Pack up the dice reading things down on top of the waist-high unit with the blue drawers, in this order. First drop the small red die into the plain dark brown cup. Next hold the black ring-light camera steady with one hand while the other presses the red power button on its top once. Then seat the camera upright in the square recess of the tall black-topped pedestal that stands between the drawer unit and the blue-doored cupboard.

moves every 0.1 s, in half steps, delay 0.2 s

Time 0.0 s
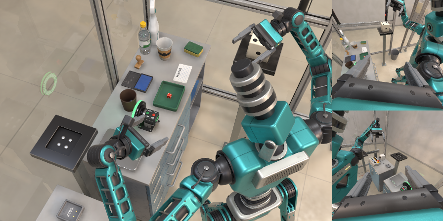C556 R565732468418527450444473578094e653776485 L489739396560547565569510428094e479762311

hold
R500504500 L500506500
R500518500e500518500 L500518500e500518500
R500534500e500534500 L500532500e499534502
R500546500e500544500 L500544500e501544498
R500552500e504550498 L500554500e505546497
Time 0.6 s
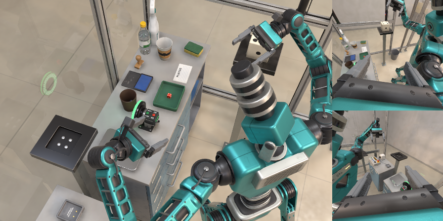C556 R565735468418527450444473578094e654777485 L489742396560547565569510428094e479764310

R500550500e501548498 L500552500e503546497
R500538500e500538500 L500538500e500538500
R500536500e500536500 L500536500e500536500
R500538500e500538500 L500536500e500538500
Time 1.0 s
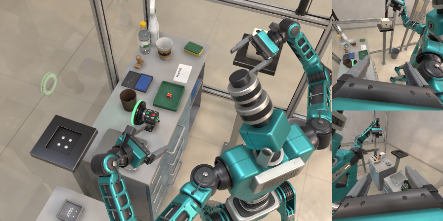C556 R565746468418527450444473578094e654788485 L489753396560547565569510428094e480774310

R500538500e500538500 L500538500e499538502
R500530500e496532502 L500530500e496536505
R500516500e495520503 L500516500e492526506
hold
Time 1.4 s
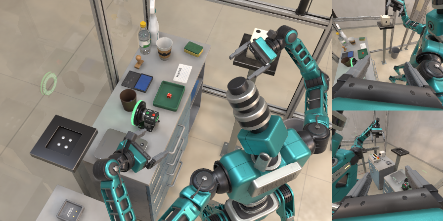C556 R565754468418527450444473578094e654796485 L489761396560547565569510428094e480782310

hold
hold
hold
L496512520503498497460
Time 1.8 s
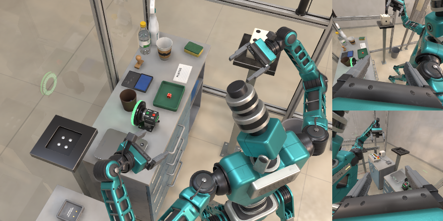C556 R565755468418527450444473578094e653799485 L489762396560547565569510428094e479785311

L490522543504496493460
L484532565505496491460
L483540580506494487460
L483546588507492485460
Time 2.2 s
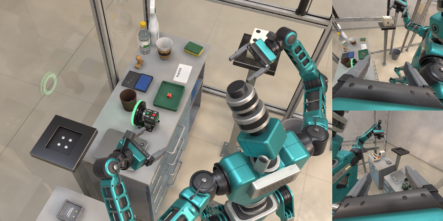C556 R565755468418527450444473578094e653799485 L487765402561543566570509430088e478785311

L485548592509492486467
L487550593507490488500
L488552592507490488500
L492552590510490488500
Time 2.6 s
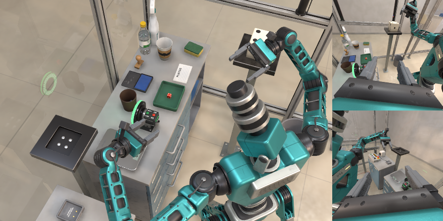C556 R565755468418527450444473578094e653799485 L484775422561533572575505434052e472785317

L494552591510488488500
L498554592507488488500
L499556591506488490500
L503558589508486491500
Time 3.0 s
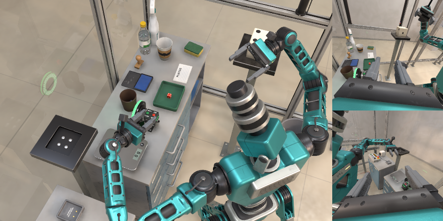C556 R565755468418527450444473578094e654799485 L482786442559523578580502439042e465786326

L506558589508484491500
L510560587505484491500
L513562587505482491500
L514560585504480493500
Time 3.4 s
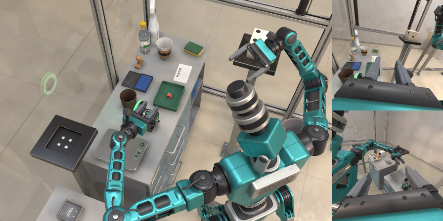C556 R565755468418527450444473578094e654799485 L483799461552514584585499448042e458789340

L519562584502478494500
L521564583501476496500
L524568580500474494500
L526566577497472495500
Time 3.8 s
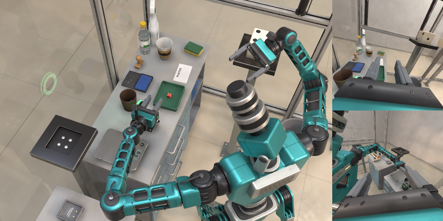C556 R565755468418527450444473578094e654799485 L487813480540510591592496460042e453795356

L528566576494468495500
L528564573493466496500
L527564567490464497500e549590575
L525558560488462498500
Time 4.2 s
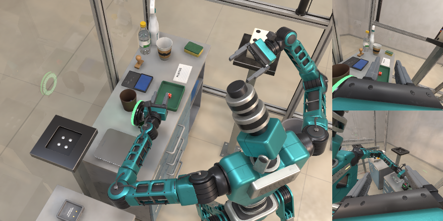C556 R565755468418527450444473578094e654799485 L493828497520512597598491481042e456814372

L524554552486462498500
L521548546486464498500
L519544542486466498500
L519542537485466496500
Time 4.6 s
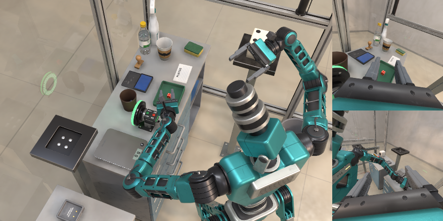C556 R565755468418527450444473578094e653799485 L499840510494521598599489509042e467831388

L517540533485464496500
L515536529484466497500
L515534526484466497500
L513532524483466496500
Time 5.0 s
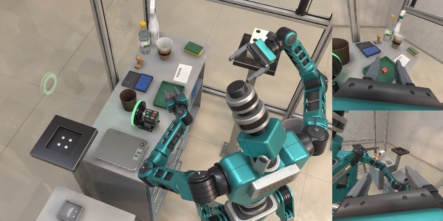C556 R565755468418527450444473578094e653799485 L502849518470532590593489535042e481838403

L512530523483466496500
L512528520484468497500
L510526519484468497500
L508524515484468497500
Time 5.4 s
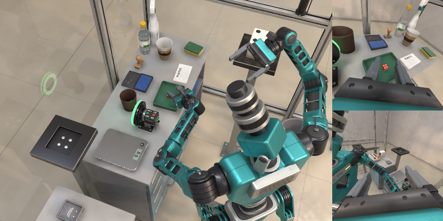C556 R565755468418527450444473578094e653799485 L505856522452543577582492556042e496839416

L508520512487472497500
L505516510490478497500
L505510507493484496500
L503506503
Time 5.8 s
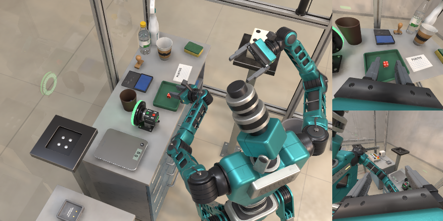C556 R565755468418527450444473578094e653799485 L507861526436552556565499576042e510835427

hold
hold
hold
L492514506
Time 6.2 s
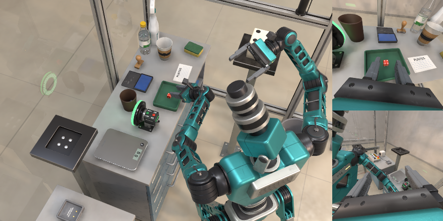C556 R565755468418527450444473578094e653799485 L507863527434554552561500579042e515832430

L483530514499502502500
L479542519499504502500
L478546520500504500500
L479542516
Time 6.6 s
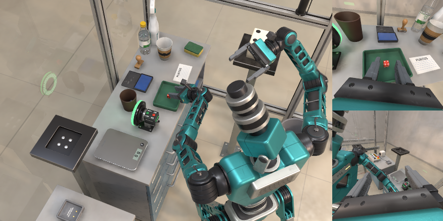C556 R565755468418527450444473578094e653799485 L505867529434554552562501578042e516832431

L483532514500502500500
L488524511
L491518508
L496510505
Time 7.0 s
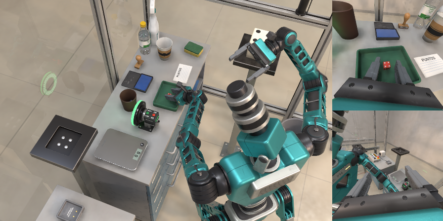C556 R565755468418527450444473578094e653799485 L500875532435554553563501577042e520829433

L499504502
hold
hold
L500500500500500500467
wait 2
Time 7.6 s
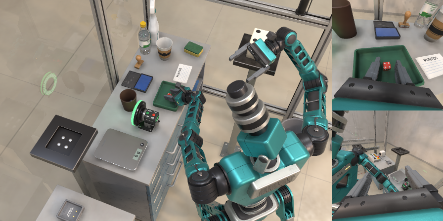C556 R565755468418527450444473578094e653799485 L499877533435554553564500577042e522828434

hold
hold
hold
hold
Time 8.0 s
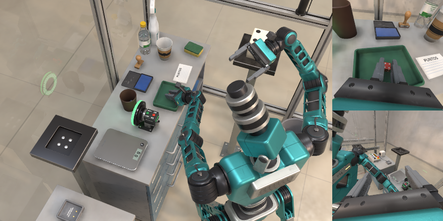C556 R565755468418527450444473578094e653799485 L499877533435554553564501577019e522828434

hold
L503496500
L507478501
L508458499500498497500
L501434498498494496500
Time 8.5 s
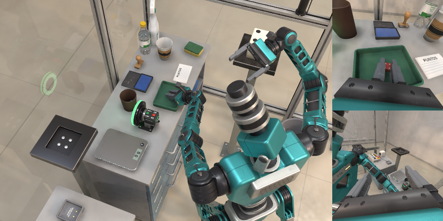C556 R565755468418527450444473578094e653799485 L500877533435554553564500577018e522828434

L490418497498492496500
L462420492497490495500
L435432484494486492500
L416450482494484492500
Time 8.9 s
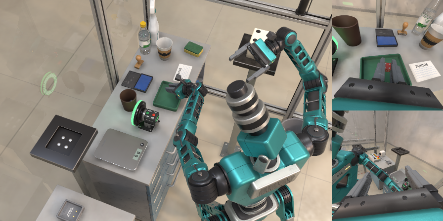C556 R565755468418527450444473578094e653799485 L499861532434557550560499580018e517827434

L408466482496486492500
L402480480496486492500
L399488477495486490500
L399496477495486493500
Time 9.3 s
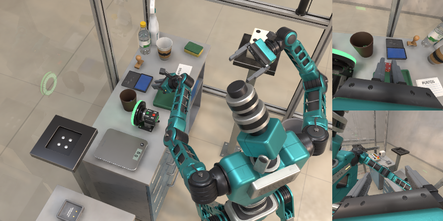C556 R565755468418527450444473578094e653799485 L480851528433563540551499586018e507823434

L402502477495486493500
L410508479495488493500
L420510480497490495500
L440512484498492496500
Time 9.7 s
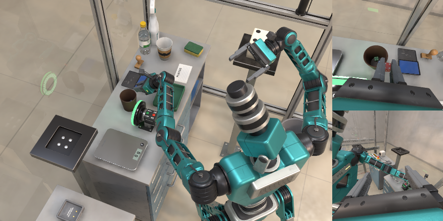C556 R565755468418527450444473578094e653799485 L458851523434568531542500591018e499818433

L461512488498494496500
L482506493
hold
hold
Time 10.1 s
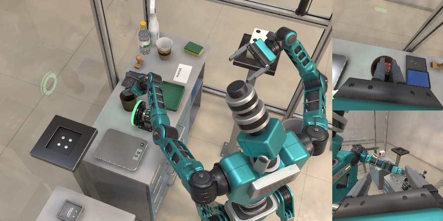C556 R565755468418527450444473578094e653799485 L446853520434571526537500593018e496814433

L500500500
L500502500
L500506500
L500512500
L500514500
L500510500500500500513
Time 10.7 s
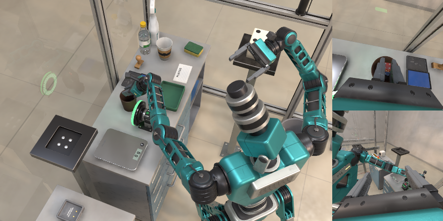C556 R565755468418527450444473578094e653799485 L446854520434571526537500593018e496814433

hold
L500502500
hold
L500500500
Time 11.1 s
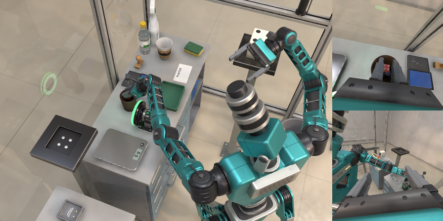C556 R565755468418527450444473578094e653799485 L446856520434571526536500593028e497814433

hold
hold
R481502507501502493460 L511482499
R457504516504504485460 L525464498502500501500
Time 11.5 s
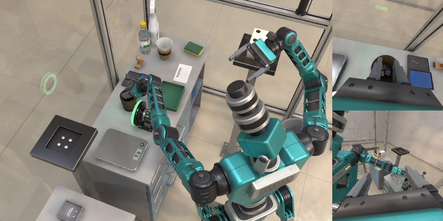C556 R565755468418527450444473578094e653799485 L446856520434571526537500593031e497814433

R437506525507506480460 L539450494502502504500
R423512532506506474460 L550442487502502507500
R414520534506506474461 L559440479504502508500
R409526533508506475500 L565444469505504510540
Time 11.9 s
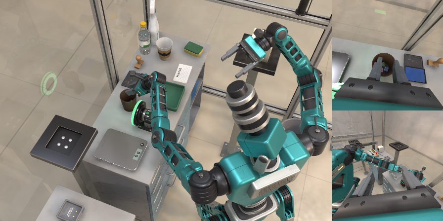C556 R556756471420536453443476579075e646793487 L452849519434570527537500593031e495817431

R412534530505506478500 L567456455507504514540
R413542529504506483500 L568470445509504518540
R417552527504506485500 L564490439509506521540
R420558524503504487500 L560506432510506522538
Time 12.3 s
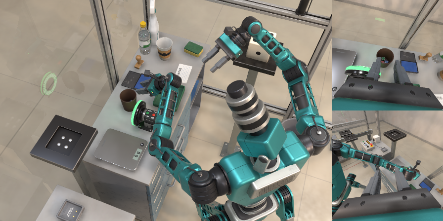C556 R535763479427554458442484580036e629783488 L468836511428561533541499591041e491824426

R425564521502502491500 L552522429510506522500
R429572519502502494500 L548534431510508522500
R435578518501504496500 L543544434509508521500
R440582515 L539552438509506521500
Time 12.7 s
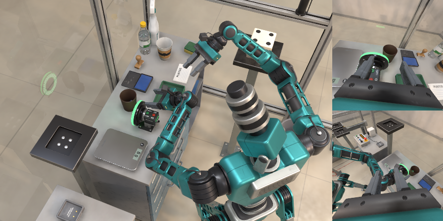C556 R518776484432562461442488581036e615783486 L480838496422546542546498589077e488835415

R446584515498502499500 L532558446509504518500
R450586513 L526556457507504516500
R453588510499504502500e475538489 L519546469505504512500
R458592509e481538489 L511534481504502508500
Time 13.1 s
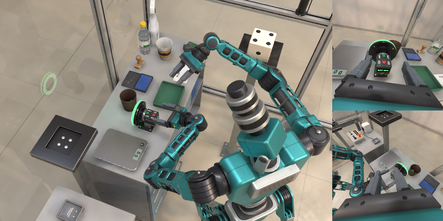C556 R505794487433563461443489582036e605789484 L489850483418532548551499586084e486843403

R464592509500504503500 L506518492502502504500
R467592509499504504500
R469588508 L500502500
R475578508499502502500
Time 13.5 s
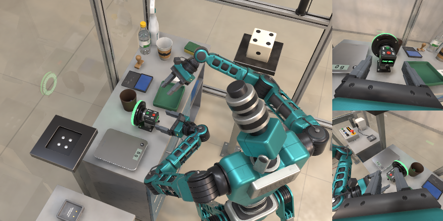C556 R496814489431561462445489583036e600798481 L491856480418526551552500585084e487846398

R482560503
R489544504500502500500
R495522503
hold
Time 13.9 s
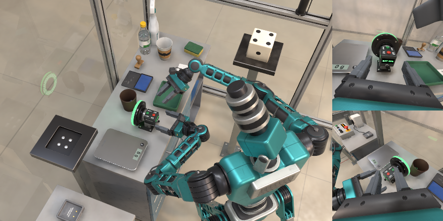C556 R491830490429560462446489584036e595806477 L491856480418526551552500585084e487846398

hold
R500500500
hold
L490504505
L474514515
L458522525
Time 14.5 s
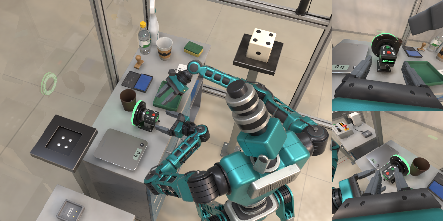C556 R490832490429560463447489584036e594807476 L491856480418526551552500585084e487846398

L447526531
L447524531
L457518526
L468512520
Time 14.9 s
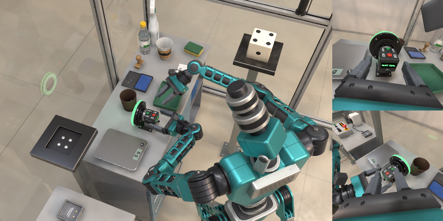C556 R490832490429560463447489584036e594807476 L482860485418526550552500585084e485845397

L473508517
L480506512
hold
hold
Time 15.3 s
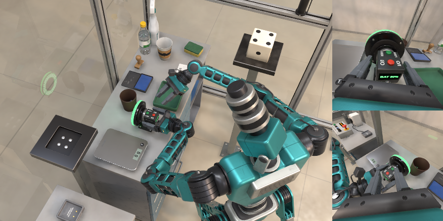C556 R490832490429560463447489584036e594807476 L474863490418526550552500585084e483844398

hold
R491512495500502500464 L500500500500500500460
R479526490 L500500500500500500460
R473538485 L500500500500500500460
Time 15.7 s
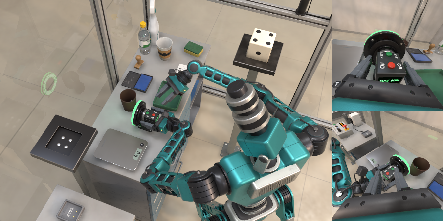C556 R490832490429560463447489584036e594807476 L473863490418526551552500585084e483843398

R472544484
R473546485
R475544487
R481538492
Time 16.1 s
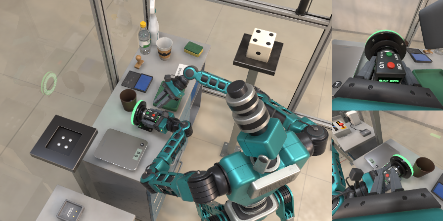C556 R485839487429560463447489584014e589809472 L473863490418526550552500585058e483843398

R487530494
R490524497
R493522496
R496518499
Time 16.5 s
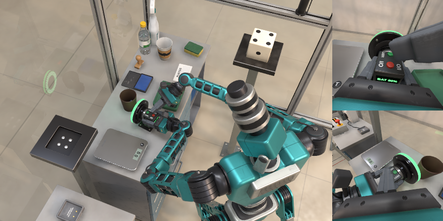C556 R481848485429560463447489584000e583810467 L473863490417526550552500585056e483843398

R498516499
R500514500
R500518500500500500500
R500520500500500500500
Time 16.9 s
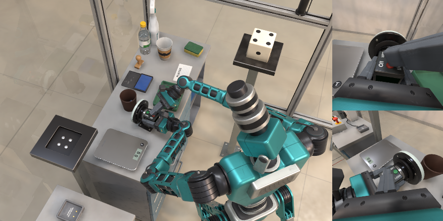C556 R480851484429560464448489584000e580810464 L473863490418526550552500585056e483843398

R500516500
R501502498
R504484501
R522462511
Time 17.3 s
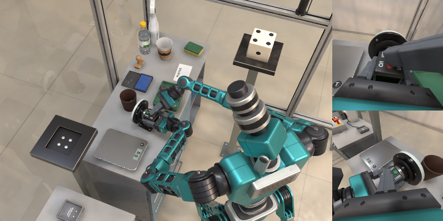C556 R479851484428559463447488584000e579809464 L473863490418526550552500585056e483843398

R540446521e561500552
R558438528
R565432531500500500536
R568434534
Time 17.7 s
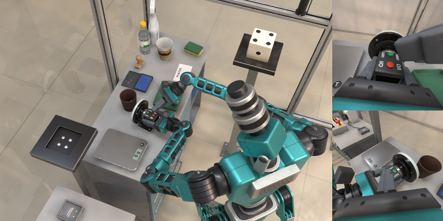C556 R484844487428560464448489585000e587811471 L473863490418526550552500585056e483843398

R565440531
R553452527
R540468521
R521484510
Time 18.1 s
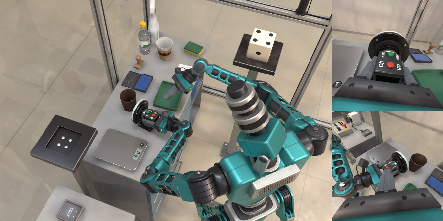C556 R498830494428560464448488585000e602808480 L473863490418526550552500585056e483843398

R506494502
hold
hold
hold
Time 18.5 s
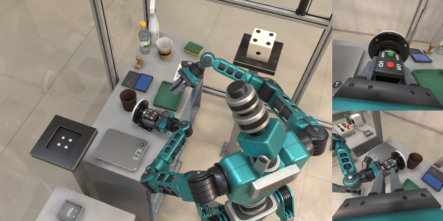C556 R504826497428560464448489585023e607807482 L473863490418526550552500585056e483843398

hold
L500478494
L499452489
L496418483
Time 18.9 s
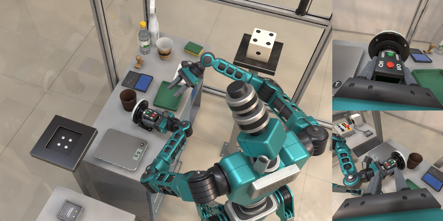C556 R504826497428560464448489585036e607807482 L473863490418526550552500585056e483843398

L495400478
L489392475
L485392471
L482392469
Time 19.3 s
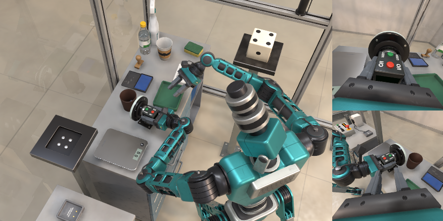C556 R504826497429560464448489585036e607807482 L473849486418527551553500585056e478840397

L480392468
L476392464
L471394463502502501500
L468400460
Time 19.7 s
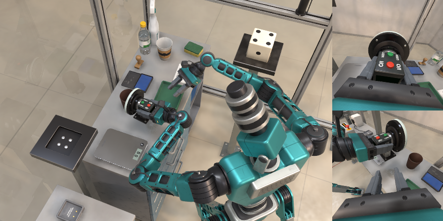C556 R504826497429560464448489585036e607807482 L469827480418527551553500585056e472833396

L462404458502502504500
L456406455
L453408453
L450414450502502501500
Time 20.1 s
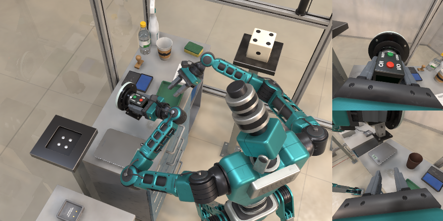C556 R504826497429560464448489585036e607807482 L462805471419527552554500584056e464824392

L446420449
L439424446
L434430445
L430438444
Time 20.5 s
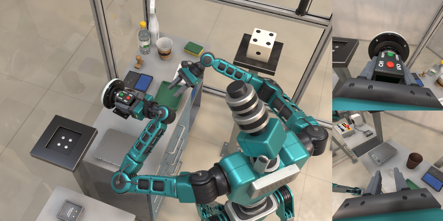C556 R504826497429560464448489585036e607807482 L451787460420527553555500583056e457814384

L427446441
L421456439
L418464439502496501500
L426476445502494501500e509452408
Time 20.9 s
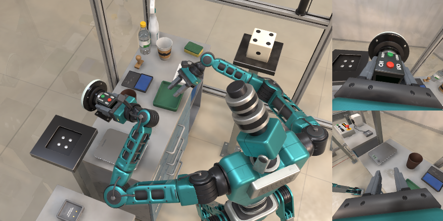C556 R504826497429560464448489585036e607807482 L436774448420527553555500583056e453805367

L438484456500492503500e509480442
L444490461500492503500e507520480
L431500452502488501500e508548494
R500500500 L417512443502484501500e510558501
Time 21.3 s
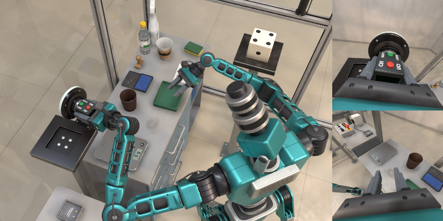C556 R504826497428560464448489585036e607807482 L419769436418527551553500585056e455797349

L423526448502480501500
L441536461502478501500
L468536476500486503500
L488532490
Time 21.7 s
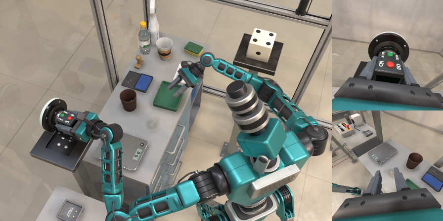C556 R503826497429560464448489585036e607807482 L403772426413527542543500590056e457808349

L500520497
L503504500
hold
hold
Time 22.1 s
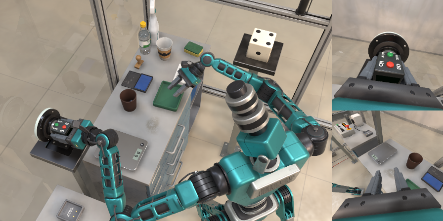C556 R503826497429560464448489585036e607807482 L398780422411527536538501593056e459815349

hold
hold
L503494500503500503500
L503492500
L502494501
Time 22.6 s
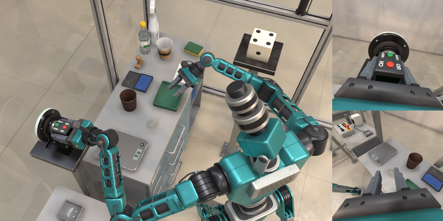C556 R503826497429560464448489585036e607807482 L398780422411527536538500593056e459815349

hold
hold
hold
L503498500500500503500
L501502498
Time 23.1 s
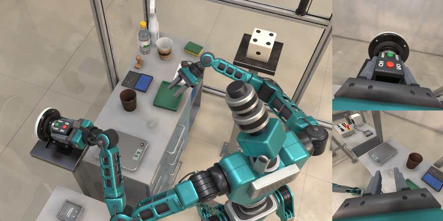C556 R503826497429560464448489585036e607807482 L398780423411526536538500593056e459815349

L501506498500498503500
L501508498
L501508498
L501508498
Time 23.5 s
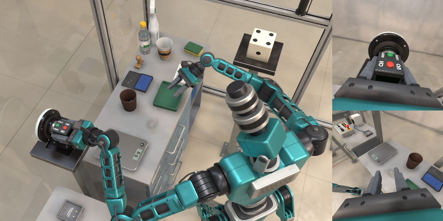C556 R503826497429560464448489585036e607807482 L399781422410525536537500593056e459816349

L503508500
L502508501
L500506500
L500508500
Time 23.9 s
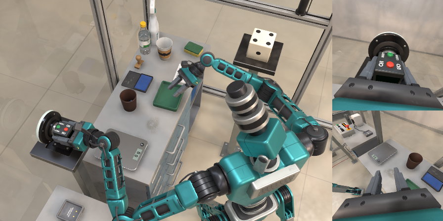C556 R503826497429560464448489585036e607807482 L399784422410525536537500593056e460819349

L500512500
L500498500502500501500
L499498502498500499500
hold
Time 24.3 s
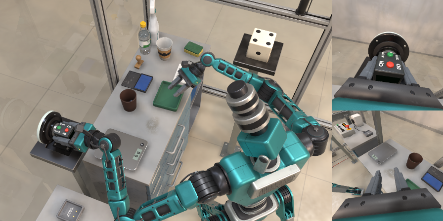C556 R504826497428560464448489585036e607807482 L399784422410523536537500593056e461821349

hold
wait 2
L500498500500500500511
L500502500500500497500
hold
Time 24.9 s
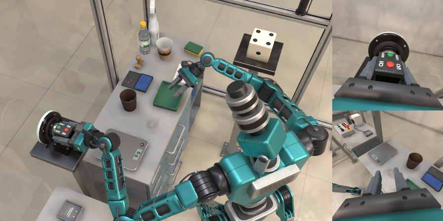C556 R504826497429560464448489585036e607807482 L399784422410524536537500593056e461820349

L500502500498500499500
L500500500498500499527
L511496496
L529490488
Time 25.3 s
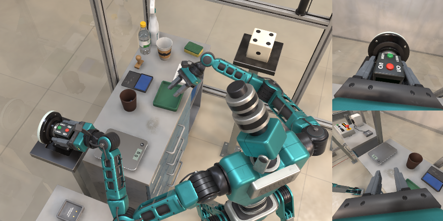C556 R504826497429560464448489585036e607807482 L399784422410525536537500593072e461819349

L549480479
L564472473
L575464469
L580458468
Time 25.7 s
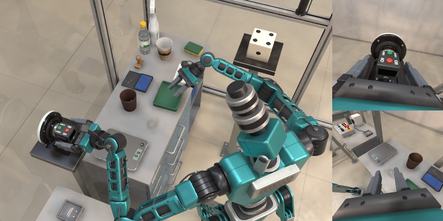C556 R504826497429560464448489585036e607807482 L407781419410525536537500593094e461820348

L578456469
L571456471500500500500
L559460476
L545468481
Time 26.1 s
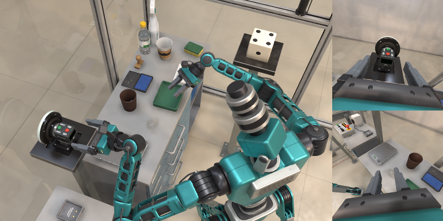C556 R504826497429560464448489585036e607807482 L424772412410525536537500593094e460816348

L527480489
L511492496
hold
hold
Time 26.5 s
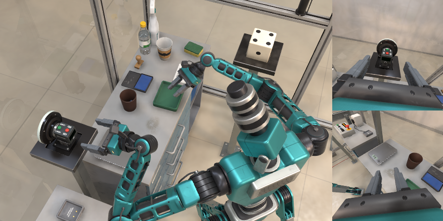C556 R504826497428560464448489585036e607807482 L432766409410525536537500593094e457808347

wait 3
L497500500
hold
L500502500
hold
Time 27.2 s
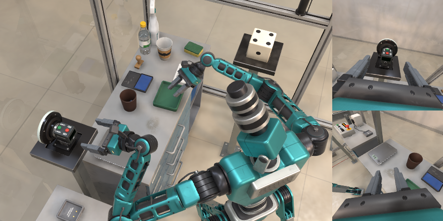C556 R504826497428560464448489585036e607807482 L432766409410525536537500593094e457808347

L500500500
hold
hold
hold
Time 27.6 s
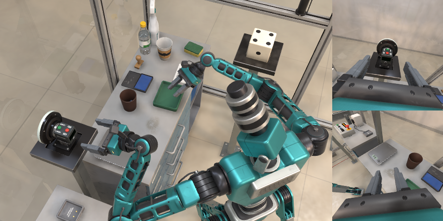C556 R504826497428560464448489585036e607807482 L432766409410525536537500593094e457808347

hold
hold
hold
hold
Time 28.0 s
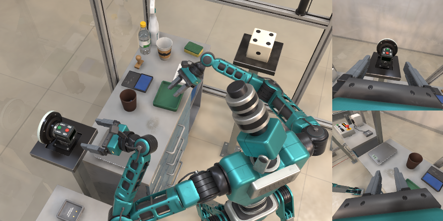C556 R504826497428560464448489585036e607807482 L432766409410525536537500593094e457808347

done
